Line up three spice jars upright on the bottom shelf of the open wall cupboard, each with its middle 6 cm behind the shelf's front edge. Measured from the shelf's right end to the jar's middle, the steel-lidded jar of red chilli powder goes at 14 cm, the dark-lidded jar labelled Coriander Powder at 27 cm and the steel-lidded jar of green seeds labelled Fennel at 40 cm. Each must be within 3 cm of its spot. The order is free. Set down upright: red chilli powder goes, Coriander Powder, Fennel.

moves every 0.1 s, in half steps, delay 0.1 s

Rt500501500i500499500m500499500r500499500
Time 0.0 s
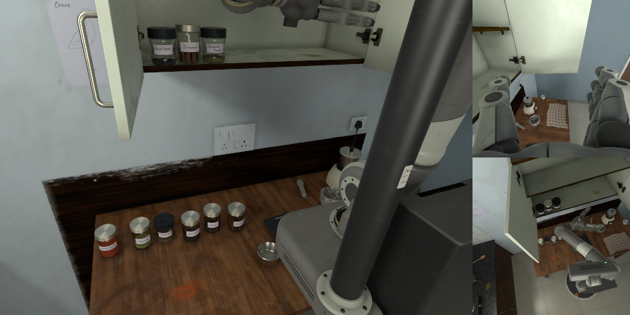C529 R563499444588509547547506412152t500408676i530590678m500590678r470590678e578487349

R490510498497496504500t500509500i500491500m500491500r500491500
R476524496495490509500t500512500i500488500m500488500r500488500
R457540494492482515500t500511499i500489499m500489499r500489499
R438558492485476520500t500508499i500490499m500490499r500490499
R424570490480470523500t500507500i500489500m500489500r500489500
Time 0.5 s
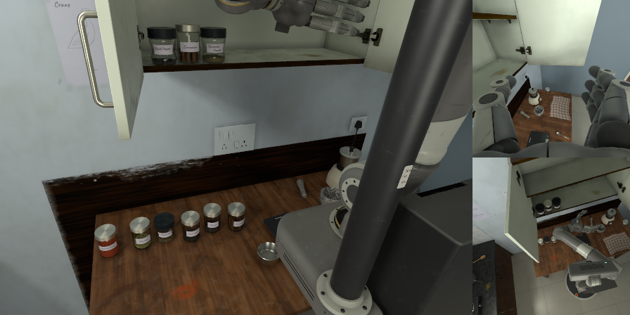C529 R556506444581518555555506417134t500420676i530577678m500577678r470577678e580487350

R418576491477466526500t500507500i500488500m500488500r500488500
R415580490475466526500t500507500i500488500m500488500r500488500
R415580490474466524500t500507499i500488500m500488500r500488500
R414580492472464525500t500508499i500495500m500495500r500495500
R414582492469464524500t500508499i500495500m500495500r500495500
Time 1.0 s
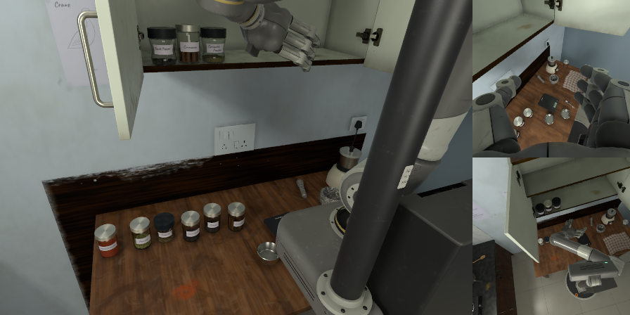C529 R532529441554548569577503437108t500429676i530560678m500560678r470560678e584486355

R416582491467464520500t500509500
R417580493468464517500t500501500
R415580494468464516500t500510501i500493500m500493500r500493500
R415580494465464515500t500505500i500499500m500499500r500499500
R415580494466464512500t500510500i500496500m500496500r500496500
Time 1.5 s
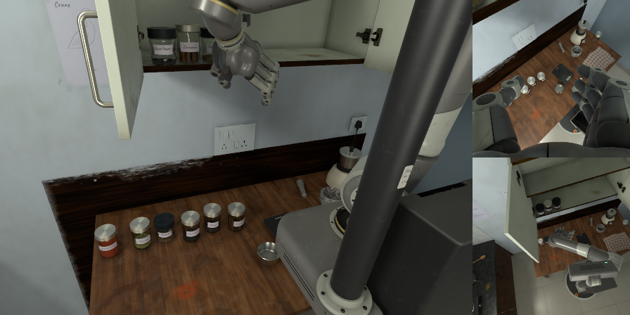C529 R507552438523574563593501464093t500438676i530555678m500555678r470555678e583485360

R414582497465462510500t500501500i500503500m500503500r500503500
R415582499466462507500
R419582501469460504500t500498500
R425584505472458502500
R429582510477456502500
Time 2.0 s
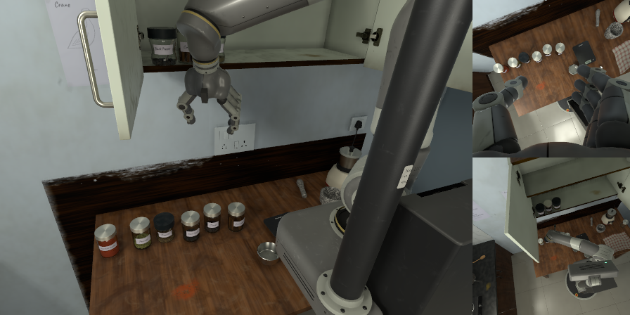C529 R483576437501591541600500498092t500441676i530557678m500557678r470557678e571485370

R438580514483452502500
R447578519488450499500
R457574521496450500500
R466570525501450502500
R475566527504452505500
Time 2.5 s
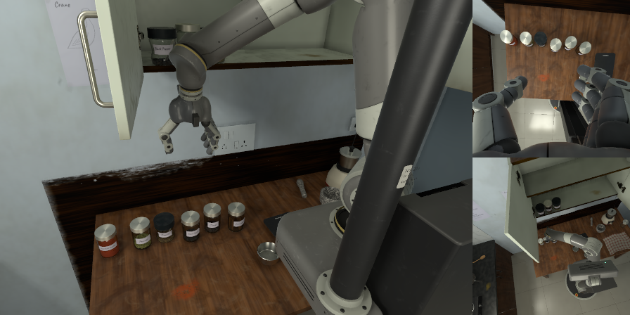C529 R467598440488596527590500543092t500441676i530557678m500557678r470557678e556487382

R483562530507452505500
R486560531508452507500
R486560531509452509500
R484560532509450509500
R482562533506450508500
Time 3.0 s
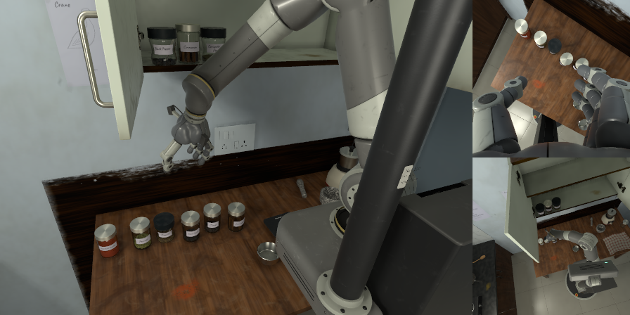C529 R461615447471593523562500578092t500441676i530557678m500557678r470557678e550491392

R479568535506452508500
R473574537505452511500
R465582539504452509500
R458590542504452509500e488582623
R451596541503452510500e479594614
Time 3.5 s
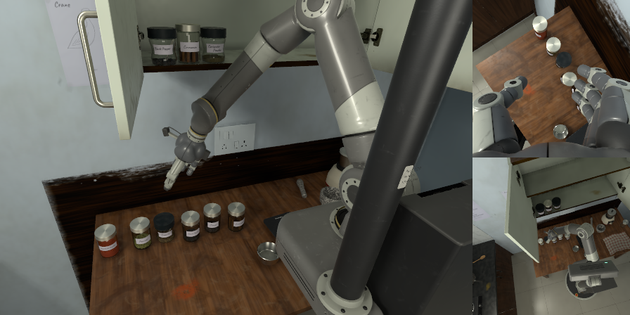C529 R452636456457590510520499598092t500441676i530557678m500557678r470557678e547502417

R447598541502456508500e474604603
R444600540503460505500e467614589
R439606540503462505500e454620571
R436608537503464505500e447626556
R436606533503466505500e453630545
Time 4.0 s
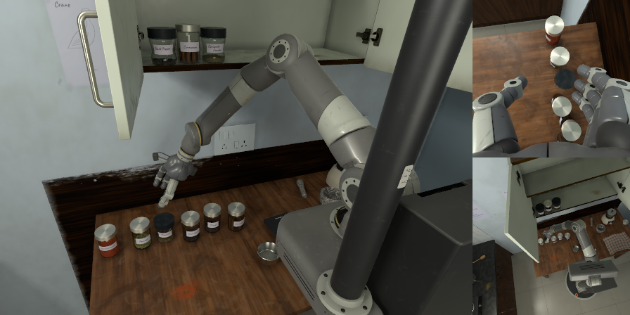C529 R436664466452587492480498598092t500441676i530557678m500557678r470557678e537532443

R443602529503472505500e454628529
R451598519502482504500
R460586508502488504500
R472564502
R486540502
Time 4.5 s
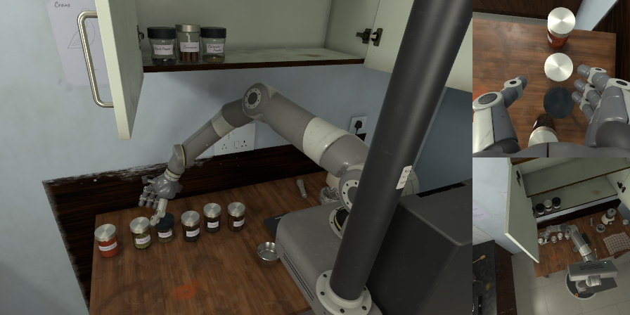C529 R421691470452586482461497592092t500441676i530557678m500557678r470557678e523565449

R497518504503500501500
hold
R500500500
hold
R498502505
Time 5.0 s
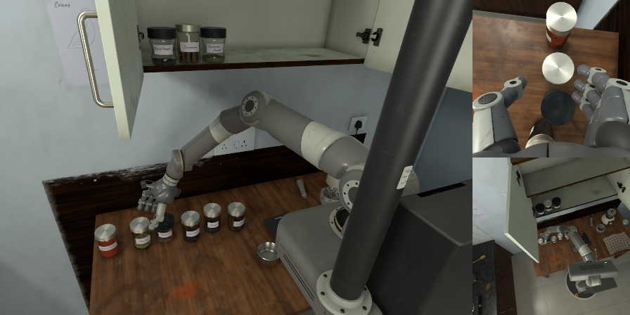C529 R420694470452586483461496592092t500441676i530557678m500557678r470557678e521571449

R494510516
R490524520
R482538513
R479548501
R478550495
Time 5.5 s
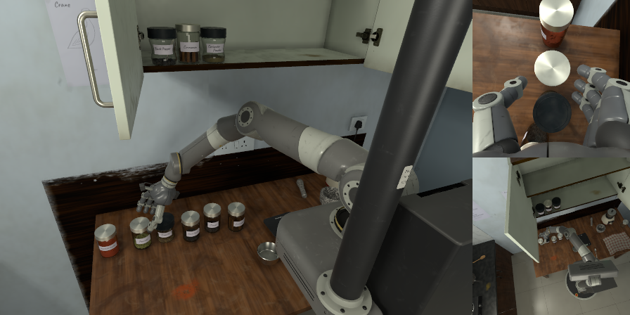C529 R417701473452586482460497592092t500441676i530557678m500557678r470557678e519579448

R477546493
R477542493
R479538492t500507500i500493500m500493500r500493500
R481532493t500512500i500488500m500488500r500488500
R487524495i500488500m500488500r500488500
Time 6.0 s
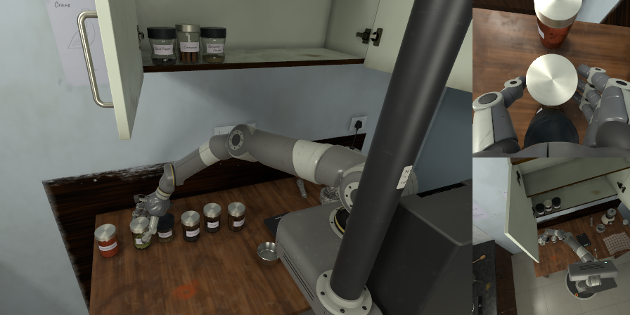C529 R411713471452586482460497592087t500443676i530554678m500554678r470554678e513594442

R494512496t500511500i500488500m500488500r500488500
Rt500499500i500488500m500488500r500488500
R501500502t500504499i500499500m500498500r500499500
Rt500511498i500499499m500495499r500499499
Rt500520497i500498499m500494499r500498499
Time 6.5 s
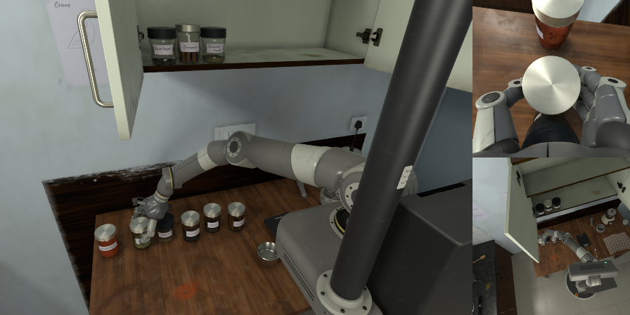C529 R409715471452586483461496592072t500450676i530540678m500545678r470540678e511599440

Rm500492499r500496499
Rt500519497i500493499m500485498r500492499
R500492500i500493499m500483498r500490499
R500478500
R500458500
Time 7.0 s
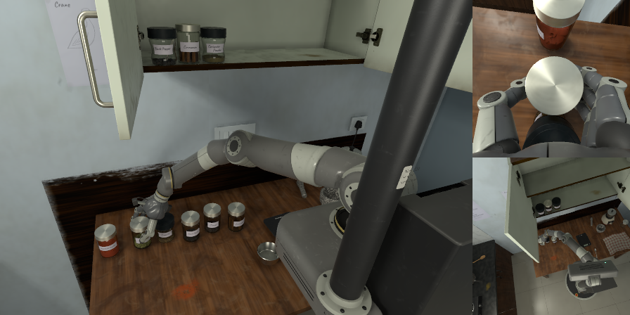C529 R409714470452586483461496592069t500454676i530539677m500547678r470541678e511598440

R502438499
R504426494
R506422486
R508424480
R508428476
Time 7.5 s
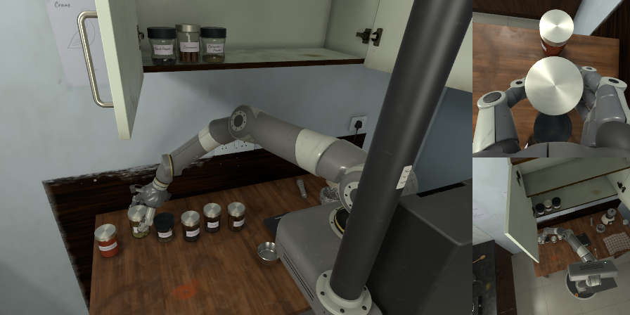C529 R410697469452586483461496592069t500454676i530539677m500547678r470541678e514580444

R508438476
R507454483
R506472488
R503488496
R500496500
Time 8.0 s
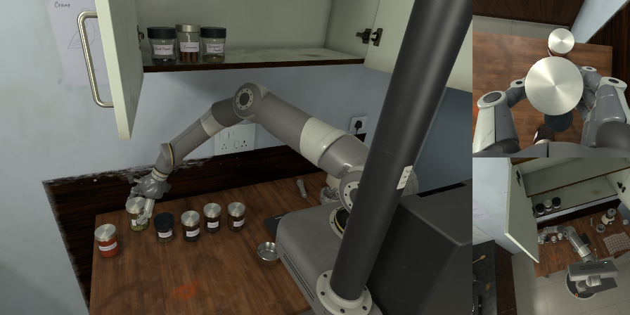C529 R412684464452586483461496592069t500454676i530539677m500547678r470541678e516564444

hold
hold
R518480500500504500500
R535460503500510500500
R552438506500516500500
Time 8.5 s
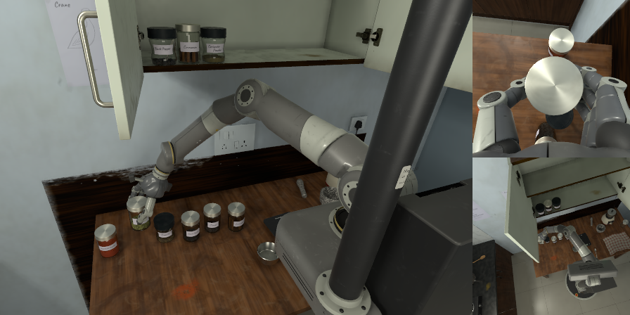C529 R414681464451586484463496593069t500454676i530539677m500547678r470541678e517561444

R564426505500520500500
R570416507500522500500
R572416507499524498500
R572416507499524498500
R571416506498524501500
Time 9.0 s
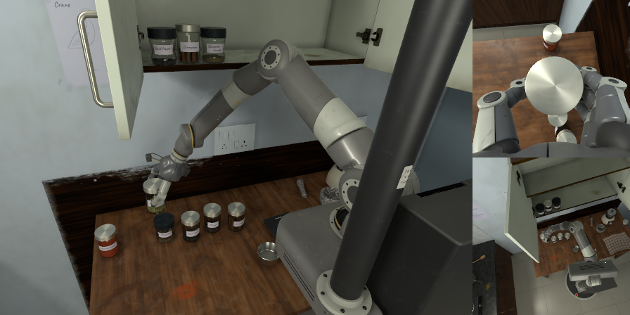C529 R432660466449586495483496599069t500454676i530539677m500547678r470541678e531535442

R571416506498524501500
R572416507499524498500
R570414507499524498500
R569414505499526498500
R569414505499528498500
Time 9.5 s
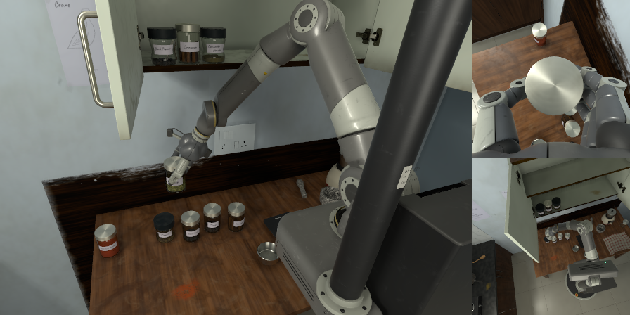C529 R452637468449586508508496600069t500454676i530539677m500547678r470541678e547511429

R570414507500528500500
R569414505498528501500
R570414507497530499500
R568414507499530498500
R567414506499530498500
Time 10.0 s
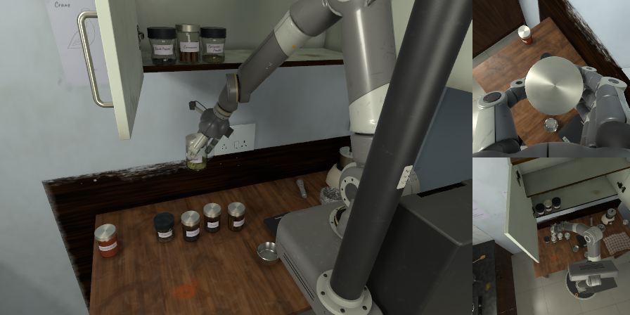C529 R472614470453586521535496593069t500454676i530539677m500547678r470541678e559493405

R568412507499530498500
R569412509500528500500
R567412510500524500500
R568414512499522498500
R569414514499522498500
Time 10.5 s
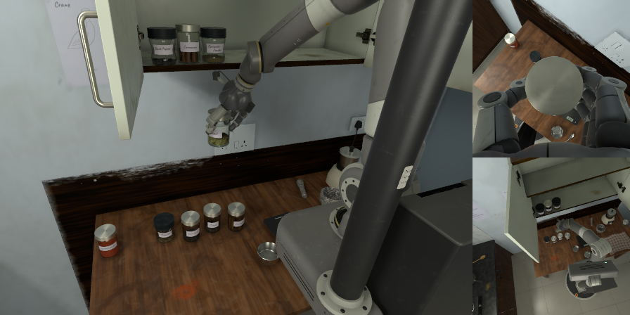C529 R491590473460586533558496581069t500454676i530539677m500547678r470541678e569486381

R570412515499520498500
R568410516499518498500
R568412516500516500500
R568414516500514500500
R569414518499512498500
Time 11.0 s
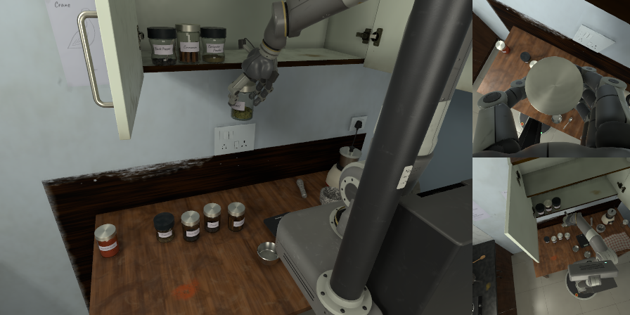C529 R511567477466586539572497569069t500454676i530539677m500547678r470541678e576485365

R568412521499512498500
R568412521500512500500
R569412518502512499500
R569412518501512497500
R569414523499512498500
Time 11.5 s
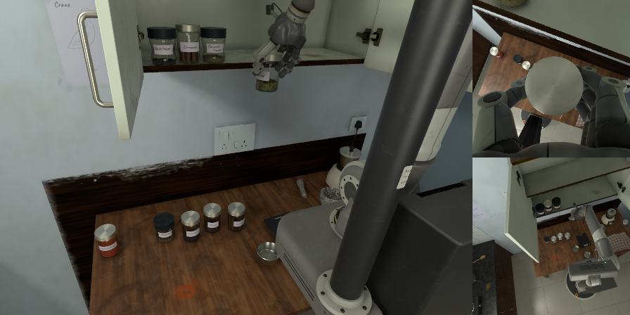C529 R530543482472586543580496561069t500454676i530539677m500547678r470541678e579485358

R563418530500512500500
R549430543500510500500
R535444559500508500500
R515466573500506500500
R498482583500504500500
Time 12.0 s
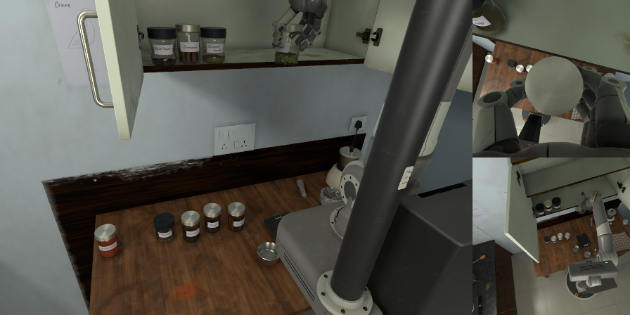C529 R544525493476586545585497553069t500454676i530539677m500547678r470541678e577485365

R486494582502504499500
R482502578
R480504574
R478506575
R478506575500502500500
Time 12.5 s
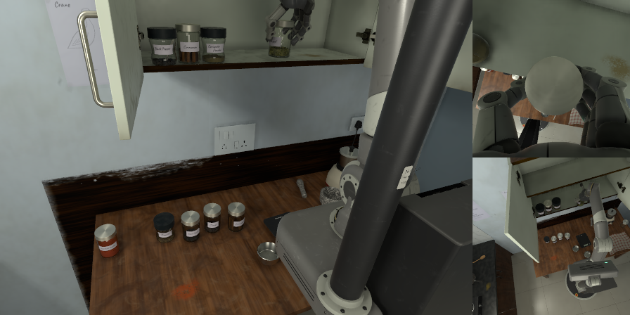C529 R539524516477586545586496551069t500454676i530539677m500547678r470541678e573486388

R481506567
R487510546503502501500
R492514524
R497512508
R500510500
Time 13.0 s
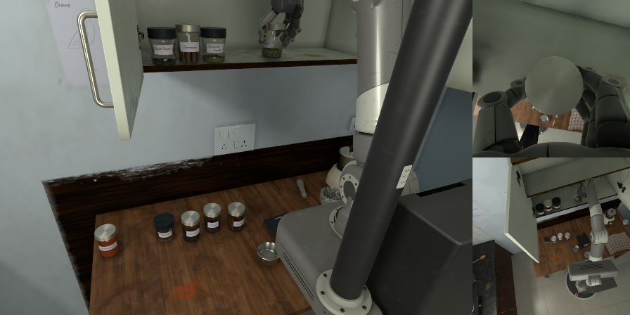C529 R535528529478586545587496550069t500454676i530539677m500547678r470541678e569491403

R502506499
R502502499
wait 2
Rt500509499i500497500m500492499r500495499
R502500499t500501500i500499500m500499500r500499500
Rt500499500i500502500m500502500r500502500
R500500500t500498500i500503500m500503500r500503500
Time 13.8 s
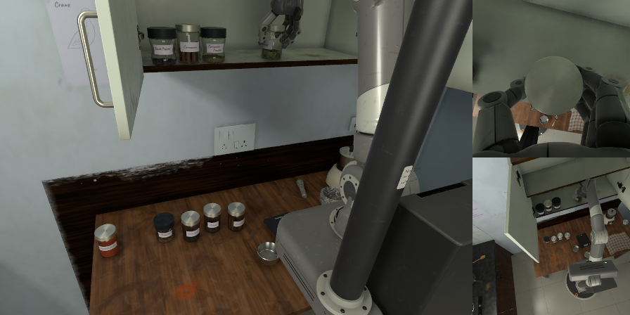C529 R535529529478586546587496550071t500452676i530539678m500547678r470541678e569491403

Rt500497500i500504500m500504500r500504500
Rt500492500i500511500m500508500r500511500
Rt500488500i500515500m500510500r500514500
Rt500491500m500506500
Ri500508500
hold
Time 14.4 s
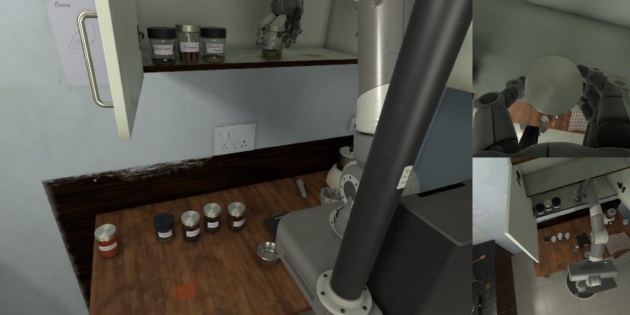C529 R535529529478586546587496550091t500443676i530554678m500557678r470555678e569491403

hold
R508498485
R518496465
R528492442
R533490426
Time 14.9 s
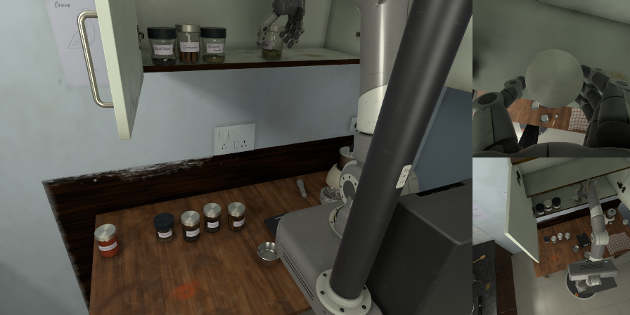C529 R537529526478586546587496550093t500441676i530557678m500557678r470557678e570489399

R530490419500496500500
R522490416501490502500
R502490426504484503500
R480490441505478502500
R457492456506470504500
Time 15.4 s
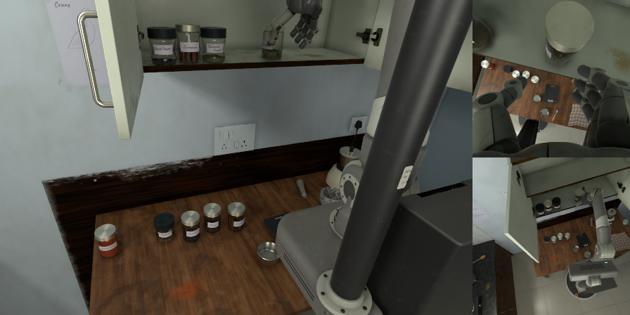C529 R543526505473584547583496555093t500441676i530557678m500557678r470557678e575485376

R442492468505466506500
R441492473506464508500
R441492473507464510500t500498500i500502500m500501500r500501500
R441492473507466510500t500496500i500504500m500504500r500504500
R441496479507466510500
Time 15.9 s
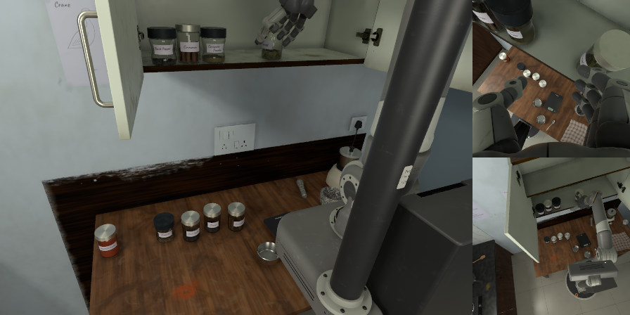C529 R528524494454579541562495579093t500441676i530557678m500557678r470557678e577485370

R443502487505466511500
R447508496503468512500
R456510506503474510500
R469512510503482507500
R481508507503490505500
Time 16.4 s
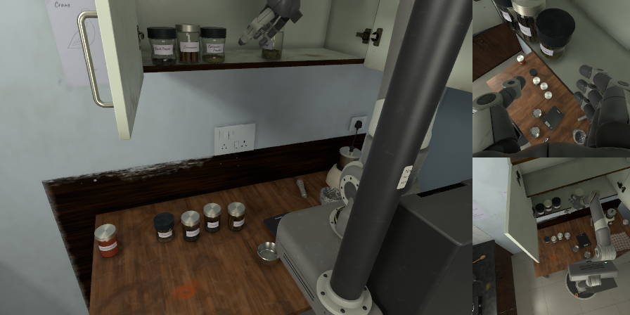C529 R513524491437572528536495593100t500437676i530560678m500561678r470560678e575485375

hold
hold
R502500499
hold
R488504508498500496500
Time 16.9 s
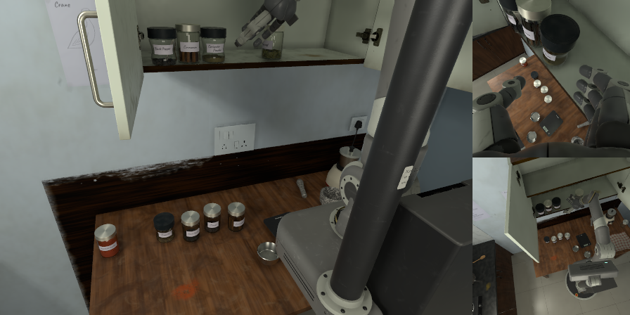C529 R510525492434570526532495595100t500437676i530560678m500561678r470561678e575485378

R472506516497500493500
R452508525496500491500
R438512532496500487500
R436512533496500487500
R437512530497500490500
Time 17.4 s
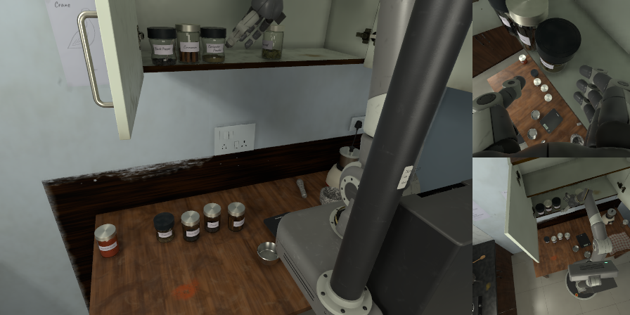C529 R501527497439576523531496595100t500437676i530560678m500561678r470561678e571486387

R443512525499500494500
R450512522500500496500t500504500i500498500m500499500r500498500
R458512518t500512500i500489500m500491500r500489500
R465510515500500500500t500513500i500487500m500489500r500487500
R479506508t500510500i500487500m500489500r500488500
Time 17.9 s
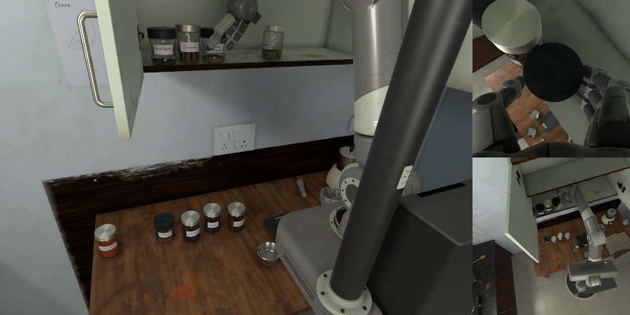C529 R485531504445580521530496595095t500441676i530558678m500559678r470558678e563490400

R493500503i500488500m500488500r500488500
R500498500t500506500i500488500m500488500r500488500
Rt500511500i500490500m500488500r500489500
Rt500499500i500500501m500501500r500495500
Rt500501499i500499500m500499499r500501500
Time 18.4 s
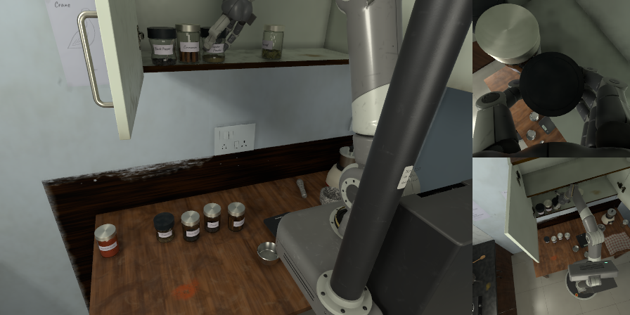C529 R483532505444580521530496595072t500449676i530541678m500545679r470540678e562491402

Rt500507499i500496499m500496499r500498499
Rt500514498i500493499m500492499r500495499
Rt500517498i500492499m500491499r500492499
Rm500491499r500493499
R505492497i500492499m500490499r500492499
R513482496
R521480492
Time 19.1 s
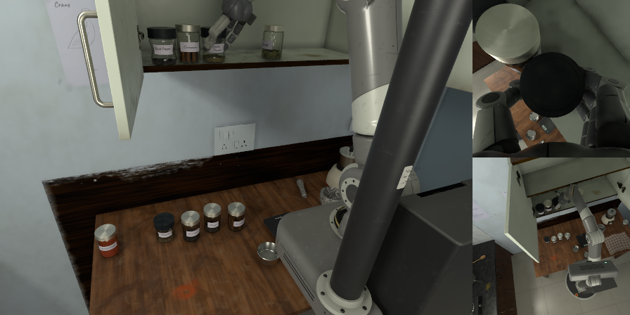C529 R483531505444580521530496595071t500451676i530540678m500545678r470539678e562491401

R524486491
R519492493
hold
hold
hold
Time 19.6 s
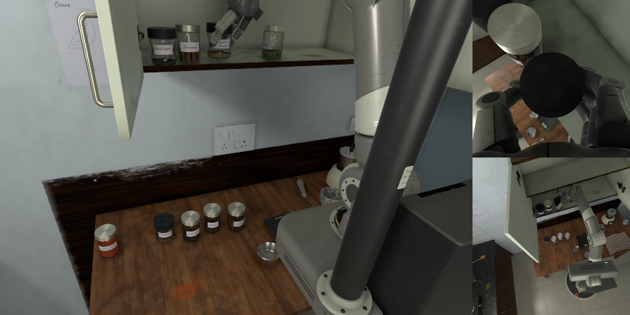C529 R488528503444580522531495595071t500451676i530540678m500545678r470539678e564490399

hold
R514500482500502500500
R528500462500506500500
R547496440500512500500
R559494429499516498500
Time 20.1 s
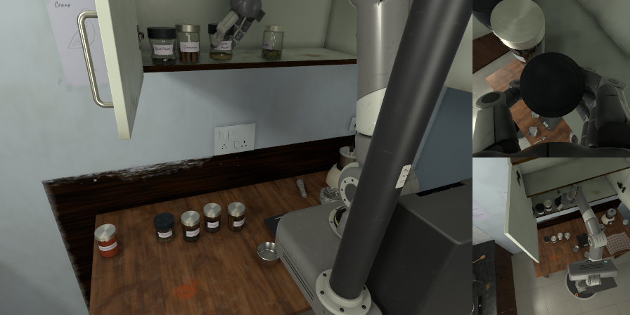C529 R490529500445580523533496594071t500451676i530540678m500545678r470539678e566488394

R569496440499516498500
R574500465499516498500
R582500494499518498500
R590500517499520498500
R593500531499520498500
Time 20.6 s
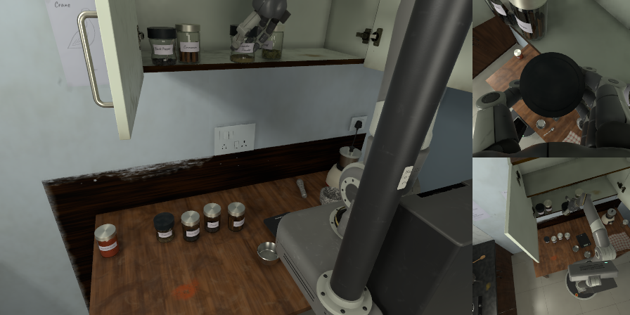C529 R510528488449580532548495588071t500451676i530540678m500545678r470539678e575485373

R592500540500520500500
R591500543500520500500
R594500544499522498500
R596498543499522498500
R593498542500520500500
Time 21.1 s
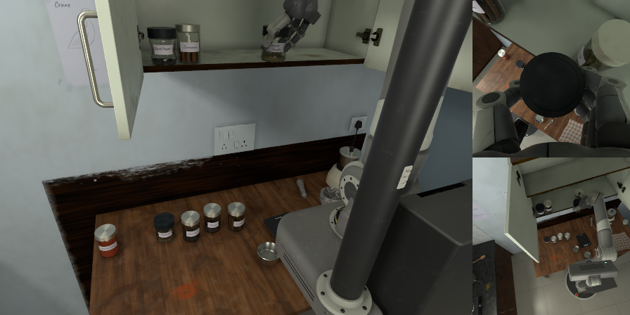C529 R536528499457580541564496576071t500451676i530540678m500545678r470539678e577485373

R593500542500520500500
R591500543500520500500
R584500546502520499500
R573500551502520499500
R549500561500518500500
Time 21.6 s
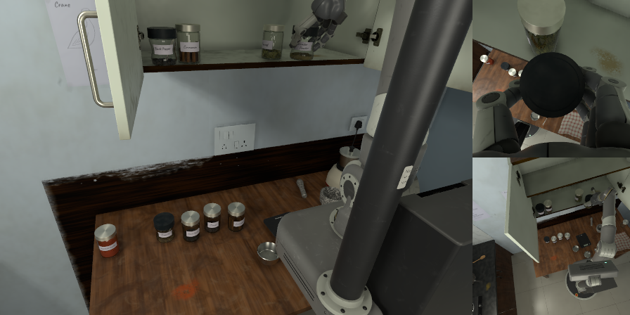C529 R562528511465580548578496563071t500451676i530540678m500545678r470539678e577485380

R526502572499516498500
R501504577501514497500
R487502575502514499500
R482500569503512501500
R485502561503508501500
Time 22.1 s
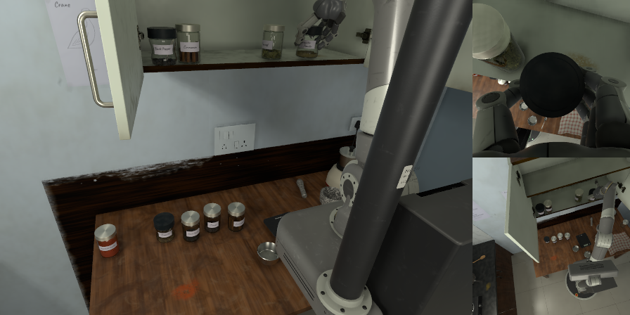C529 R568529531473581552586496550071t500451676i530540678m500545678r470539678e575489398

R489508543502506499500
R493514523
R497514508
R500512500
hold
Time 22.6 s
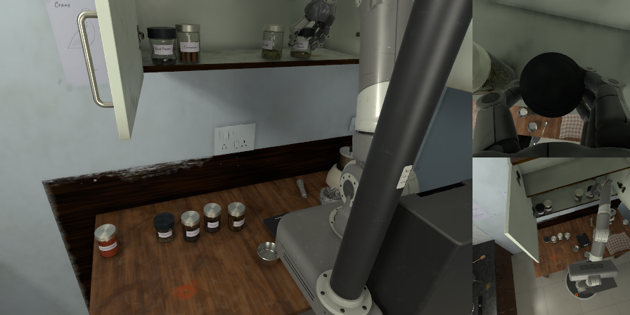C529 R565531541476581554588495546071t500451676i530540678m500545678r470539678e573492407

R500502500
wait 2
Rt500508499i500496499m500495499r500496499
R500500500t500499500i500499500m500499500r500499500
Rt500498500i500502500m500502500r500502500
Rt500497500i500503500m500503500r500503500
Rt500497500i500504500m500504500r500504500
Rt500493500i500513500m500508500r500513500
Rt500486500i500519500m500514500r500519500
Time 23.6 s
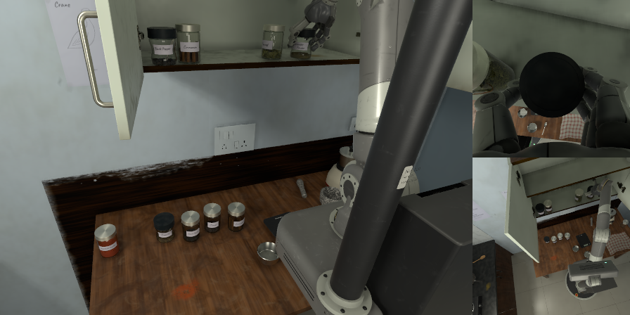C529 R565532541476581554588495546077t500448676i530543678m500548678r470542678e573492407

Rt500490500i500516500m500512500
Rt500494500r500510500
hold
hold
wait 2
R506498484
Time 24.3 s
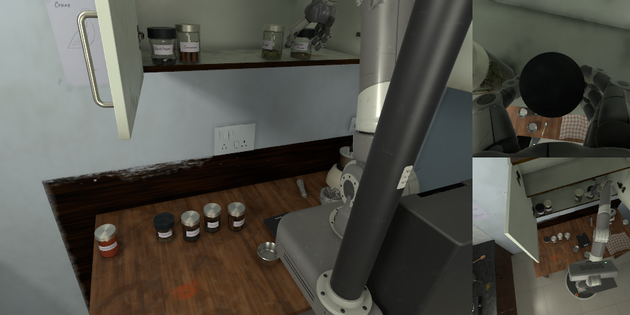C529 R566532541476581554588495546100t500437676i530561678m500561678r470560678e573492407

R516496464
R529494435
R539492415
R539494406
R535500406499496498500
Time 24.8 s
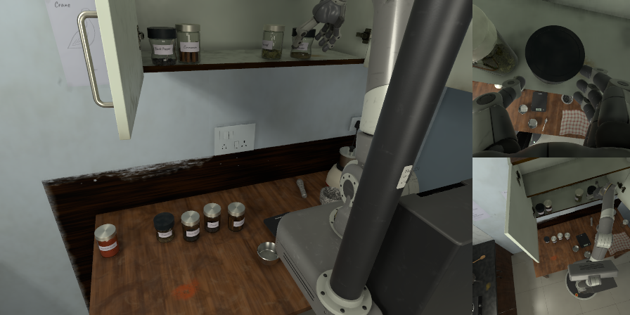C529 R571531528476580555589495546100t500437676i530561678m500561678r470560678e575488393

R522516416500490496500
R507534430501482493500
R486554447504474489500
R470572461507466488500
R458586469508460485500
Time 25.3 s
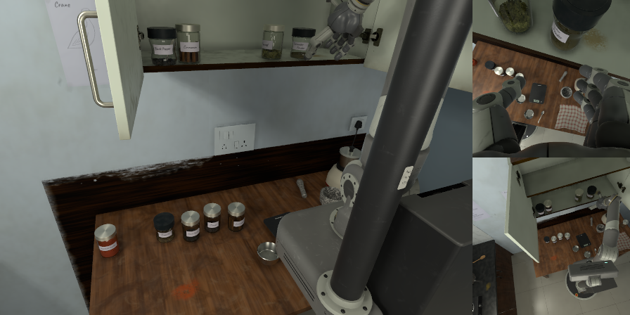C529 R575538507473580554581489557100t500437676i530561678m500561678r470560678e579485372

R454592473510456484500t500503500i500498500m500499500r500498500
R449594478510456484500i500499500r500499500
R447594477510456484500t500508500i500497500m500497500r500497500
R444590476513456485500t500502500i500497500m500496500
R441586475513456485500t500503500m500498500r500497500
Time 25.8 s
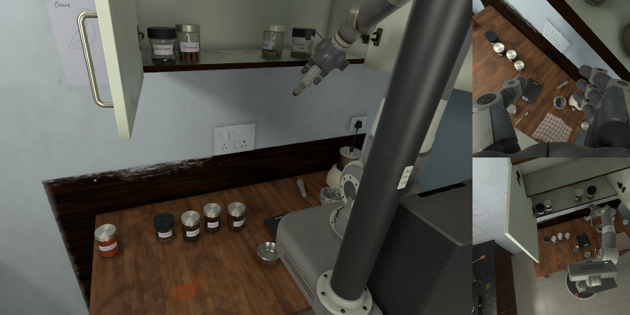C529 R562563499464579549549471583097t500440676i530560678m500560678r470559678e579485370

R437584475512456483500t500497500i500499500r500499500
R431582476514458482500t500501500i500498500m500498500r500498500
R423580477514458482500t500498500i500499500m500499500r500499500
R419576475514456482500t500499500
R415570476514458482500t500499500
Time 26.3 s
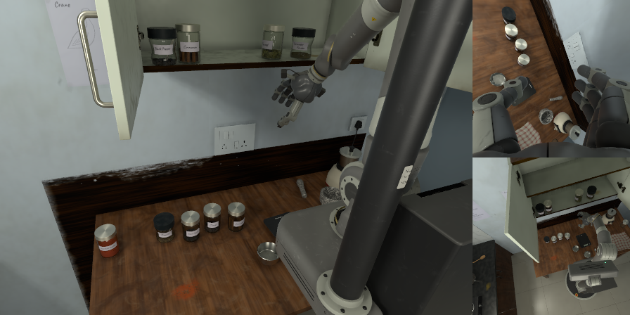C529 R543587492457580542505455589092t500441676i530557678m500557678r470557678e577485376

R409566477514458482500
R403564478514458482500
R398562478513458481500
R396558477515458480500
R394556478516458481500
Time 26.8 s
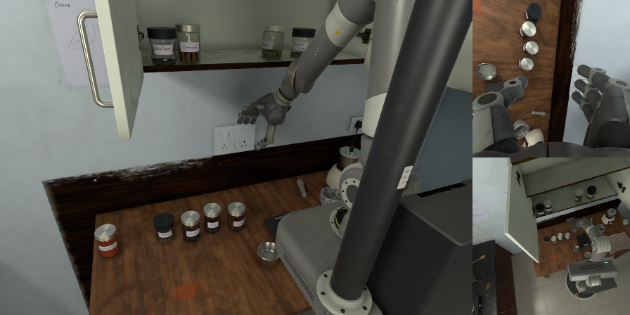C529 R517606485456583535461448576093t500441676i530557678m500557678r470557678e569487388

R391556477514458482500
R392556479514458482500
R391556477515458484500
R392556474515458486500
R393560471518458487500
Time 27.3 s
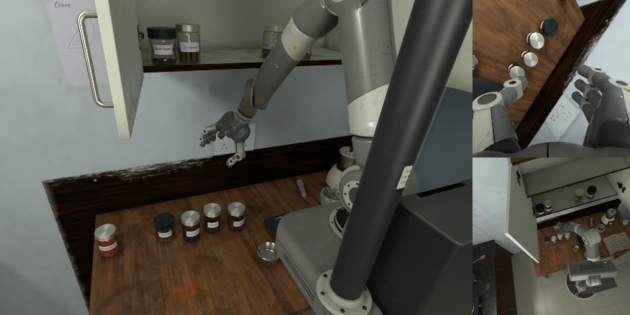C529 R487623478458586528426450544093t500441676i530557678m500557678r470557678e554493401

R394562469522458490500
R395564466523458493500
R396564463526460494500
R399564460530462497500
R401566456531464501500
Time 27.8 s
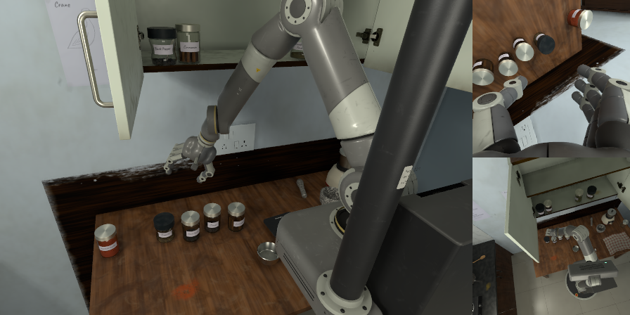C529 R457641469456585529411454500093t500441676i530557678m500557678r470557678e537505413

R405568455534466501500
R410568455537468502500
R410568452539472503500e418578508
R410568452541474502500e412584491
R413568453542474500500e406588470
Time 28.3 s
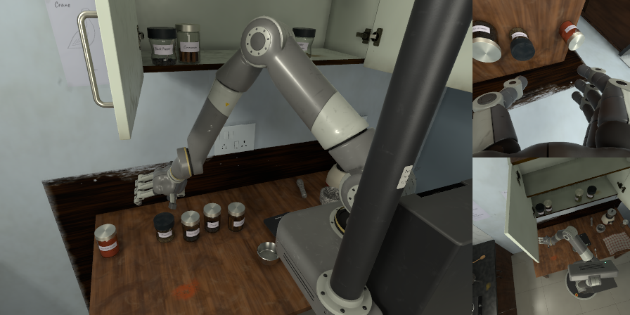C529 R430660456445574539418462457093t500441676i530557678m500557678r470557678e517523419

R414568455543476497500e406590452
R415566457543478497500e410598441
R418566459542480495500e420602434
R425566478535486494500e436606444
R430568498525490497500
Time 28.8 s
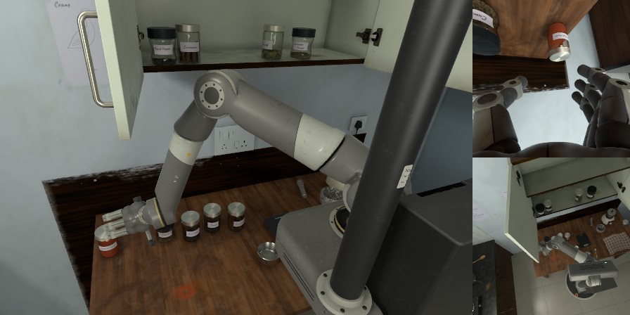C529 R406679443437558552430488429093t500441676i530557678m500557678r470557678e492550406

R446558513515494499500
R465542519
R481520516
R494504510501500502500
R500498504
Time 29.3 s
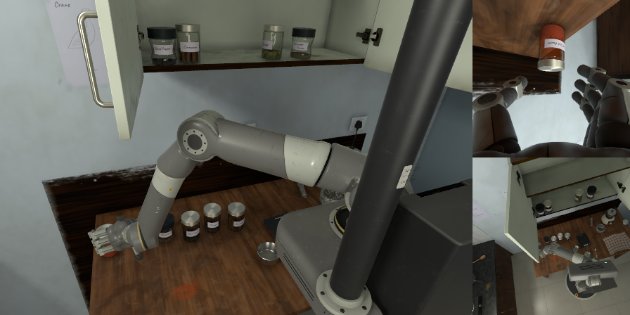C529 R393693445436552556434499425093t500441676i530557678m500557678r470557678e485570400

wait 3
R501498502
hold
R501498502
hold
hold
R487516511
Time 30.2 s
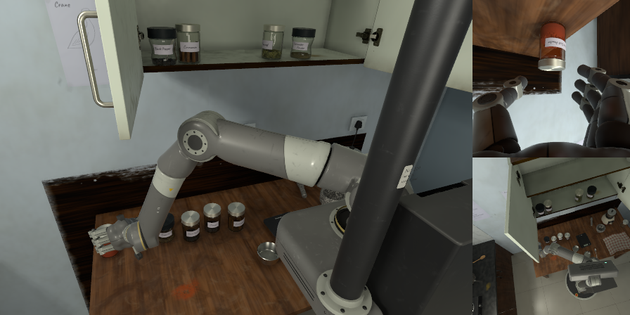C529 R393693445435552556434499425093t500441676i530557678m500557678r470557678e485570400

R475534523
R467548529
R463552533
R466550530
R468546526t500504500i500496500m500496500r500496500
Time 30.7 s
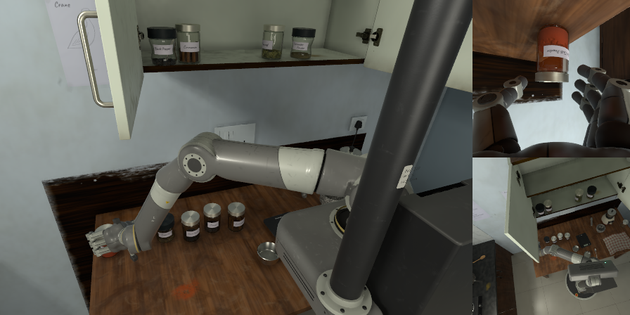C529 R385703453436552556434499425093t500441676i530557678m500557678r470557678e484584400

R474538524t500512500i500488500m500488500r500488500
R480530518i500488500r500488500
R488516508t500511500i500488500m500488500r500488500
Rt500511500i500488500m500501500r500488500
Rt500501500i500500499m500500499r500501500
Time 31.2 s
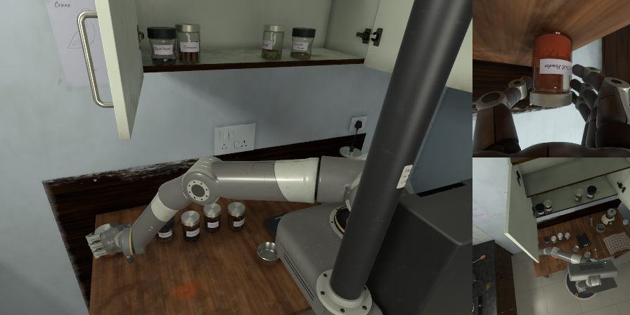C529 R379711457435552556434499425072t500451676i530545678m500546678r470544678e486601399

Rt500507499i500499499m500497499r500499499
Rt500514498i500495499m500492499r500496499
Rt500519497i500491499m500490499r500491499
Rt500517497
R500496500t500518497i500489499m500489499r500490499
R501482502t500518497
R501464502
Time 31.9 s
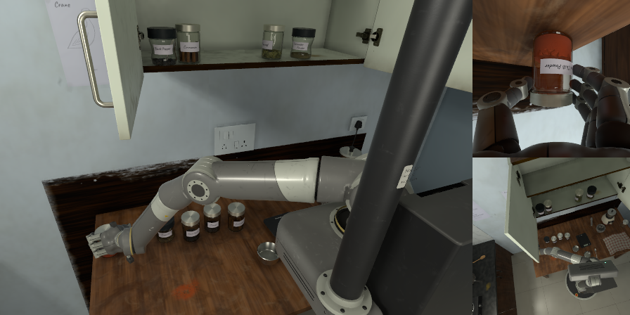C529 R379711457435552556434499425070t500453676i530545678m500547678r470544678e486601400

R501442497i500489499m500489499e496434511
R504430494
R504422489
R507422483
R509426478
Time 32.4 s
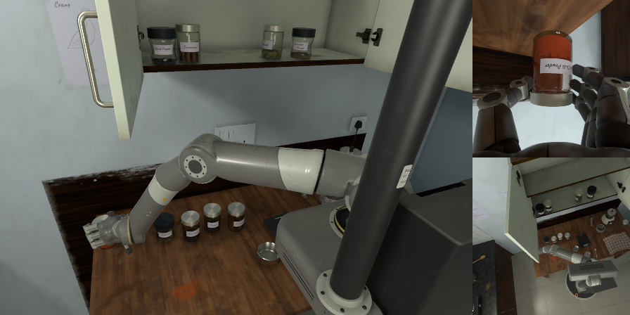C529 R380696456435552556434499425070t500453676i530545678m500546678r470543678e484583401

R509432478
R507448481
R505464487
R504484494
R502494499500500500500
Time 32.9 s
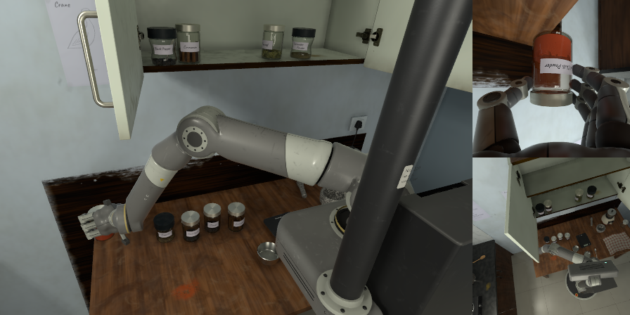C529 R382681450435552556434499425070t500453676i530545678m500546678r470543678e485566398

hold
hold
hold
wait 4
R520488506500498500500
R542478513500496500500e517462532
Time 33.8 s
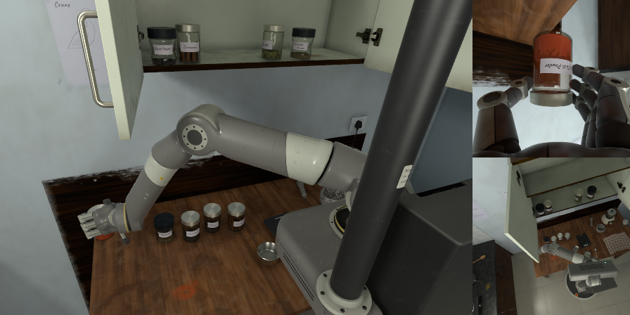C529 R382680450435552556434499425070t500453676i530545678m500546678r470543678e485565398

R568464525500494500500e531440547
R587454534500492500500e544426554
R600448537500492500500e557418559
R607446538500492500500
R610444540500490500500
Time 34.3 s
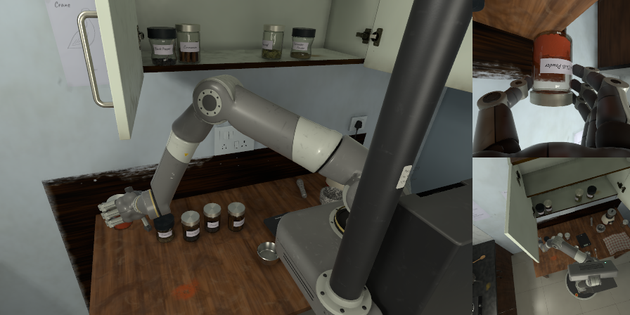C529 R401671457432552552439499421070t500453676i530545678m500546678r470543678e495548411

R610444540498490501500
R610446540498490501500
R610446540500490500500e589436546
R611444542500490500500e595438541
R611444542500490500500e596440529
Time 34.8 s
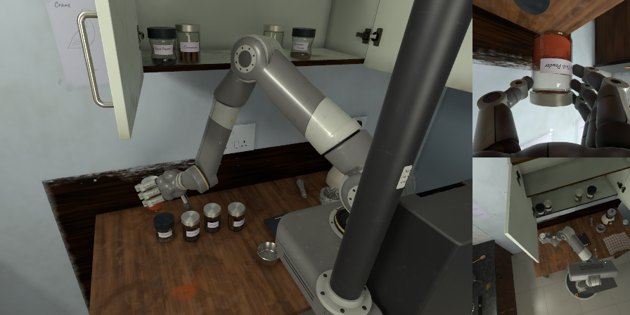C529 R431656468427552545446499416070t500453676i530545678m500546678r470543678e517528424

R611446538500492500500e595444519
R610444536500492500500e596446511
R610444536500492500500
R614444534
R614444530500498500500
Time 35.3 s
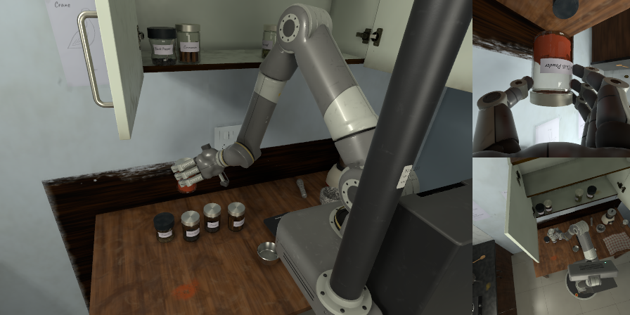C529 R462640479424552539453499412070t500453676i530545678m500546678r470543678e543513429

R610442527500498500500
R611442524
R613442523
R614440521500502500500
R613440519500504500500
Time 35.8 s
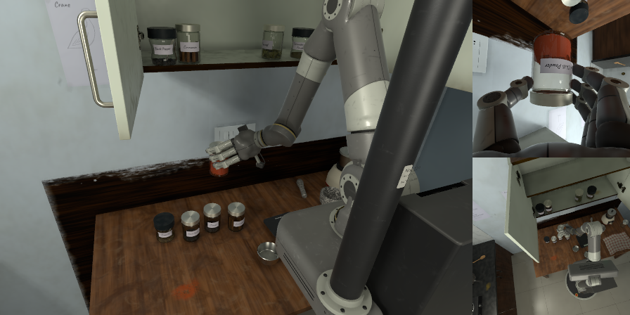C529 R493625486424552539454499411070t500453676i530545678m500546678r470543678e564500421

R612440517500506500500
R614442516500506500500
R614442516500506500500
R613440514500506500500
R612436515500508500500
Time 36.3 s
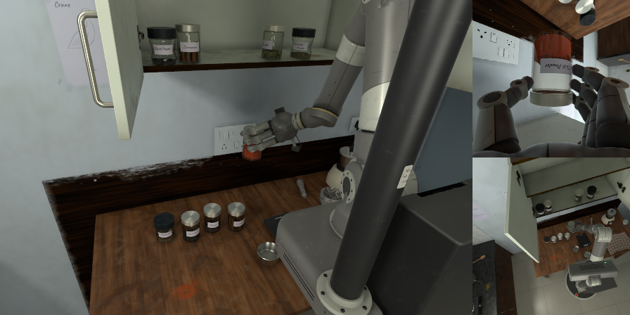C529 R524609491426552542450499413070t500453676i530545678m500546678r470543678e577491405

R608432517500508500500
R604426519500510500500
R602422518500512500500
R597416518500514500500
R593412518500516500500
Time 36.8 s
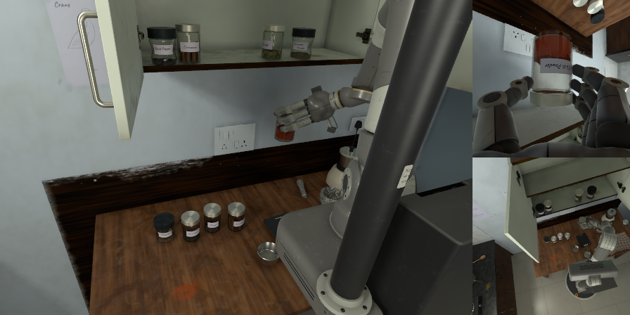C529 R554590495429552548443498418070t500453676i530545678m500546678r470543678e581487392

R586406518500516500500
R582402518500518500500
R576398519502520499500
R569396520502520499500
R565394520500520500500
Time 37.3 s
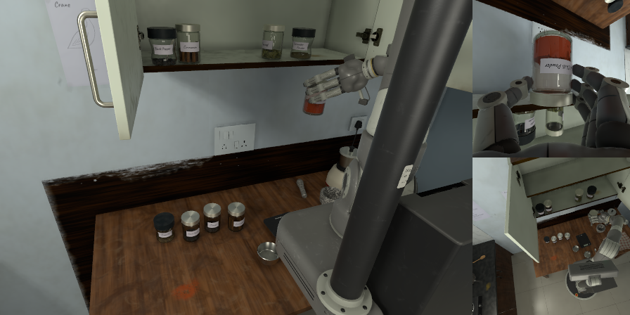C529 R578564500439552559430498429070t500453676i530545678m500546678r470543678e581485379

R562392519500522500500
R562392519502522499500
R561394520502522499500
R554404530501520502500
R543420544501518502500
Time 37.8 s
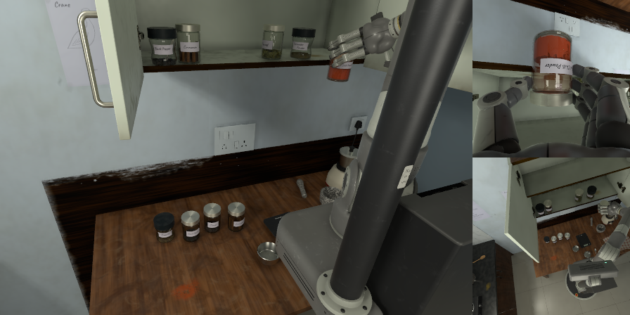C529 R596534506452553570417499444070t500453676i530545678m500546678r470543678e580485373

R525444561502514499500
R509462573502510499500
R496482584502508499500
R488496590502506499500
R482504593
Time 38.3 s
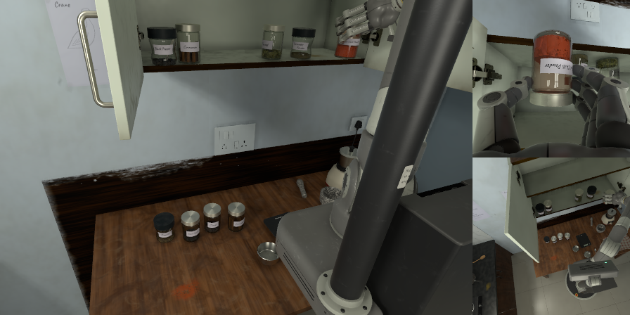C529 R602520524461553576411499455070t500453676i530545678m500546678r470543678e583486384

R479508590503502501500
R479508586503504501500
R481508576
R486510553
R493516532
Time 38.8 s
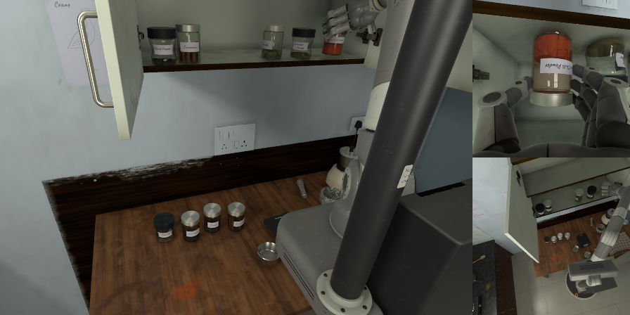C529 R597522548463552577410499457070t500453676i530545678m500546678r470543678e585491404

R497516512
R498512501
R499506498
hold
hold
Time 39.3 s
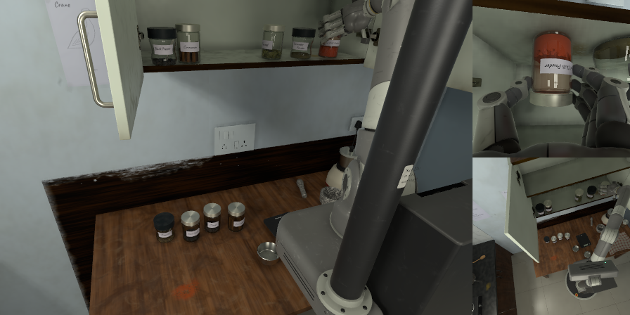C529 R596525553463552577410499457070t500453676i530545678m500546678r470543678e586493407

Rt500509499i500494500m500494500r500495500
R501502497t500499500i500500501m500500501r500499500
Rt500498500i500502500m500502500r500501500
Rt500498500i500503500m500503500r500503500
Rt500497500i500504500m500504500r500504500
R500500500t500493500i500508500m500507500r500510500
Rt500489500i500510500m500508500r500511500
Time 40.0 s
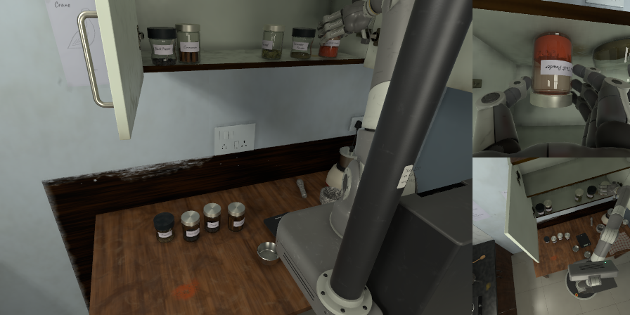C529 R596526553463552577410499457077t500450676i530548679m500550678r470547678e586493407

R501498497t500492500
R507498483
R516496464
R525494446
R532492433
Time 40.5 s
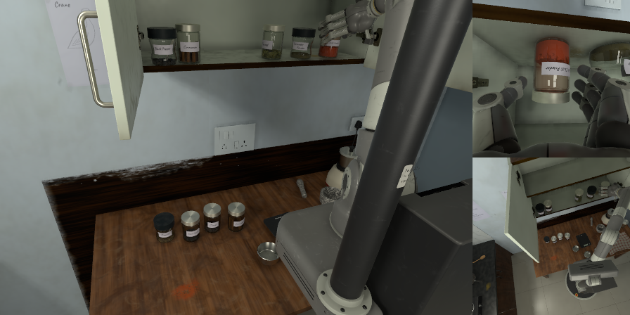C529 R599525547463552577410499457092t500441676i530557679m500557678r470556678e585491404

R534494428
R532494429
R531494430
R531496430
R531498430
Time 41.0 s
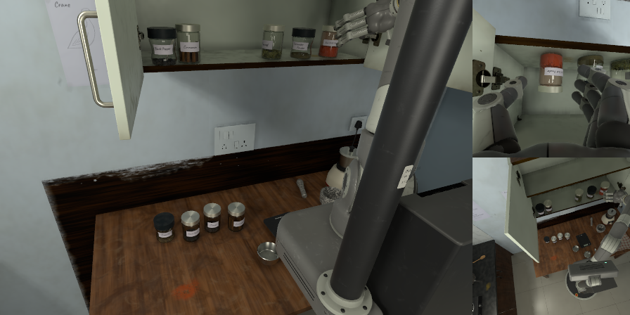C529 R608523527463551577410499457092t500441676i530557678m500557678r470557678e584487390

R528498433
R523500447
R514500464
R506500484
hold
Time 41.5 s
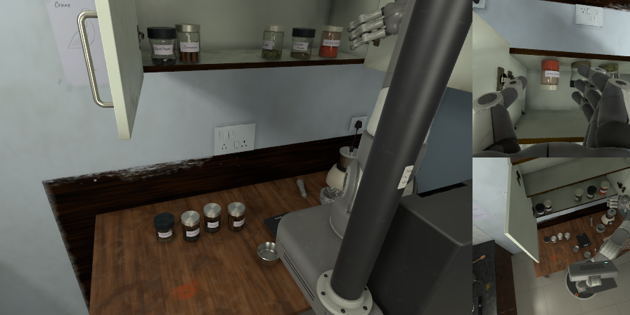C529 R614523513463551577410499457092t500441676i530557678m500557678r470557678e582485379

hold
R500500500
hold
hold
hold
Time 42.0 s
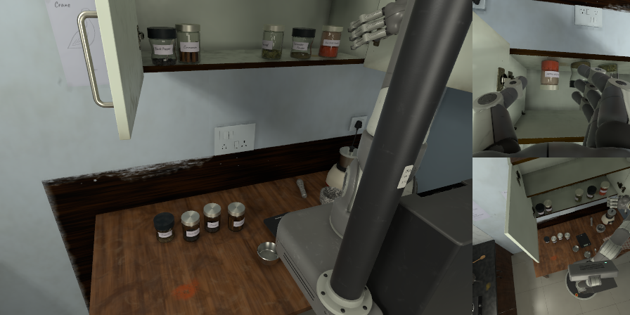C529 R614523513463552577410499457092t500441676i530557678m500557678r470557678e582485379

hold
hold
hold
hold
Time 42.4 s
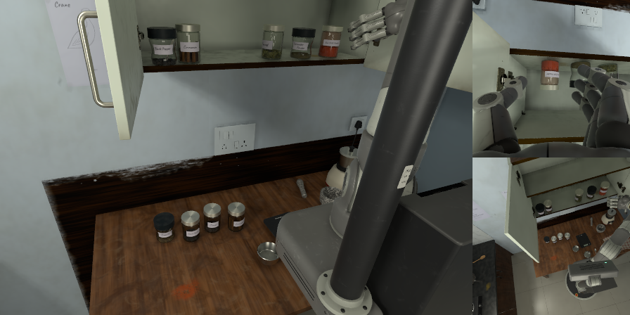C529 R614523513463552577410499457092t500441676i530557678m500557678r470557678e582485379

hold
hold
hold
hold
hold
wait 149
done
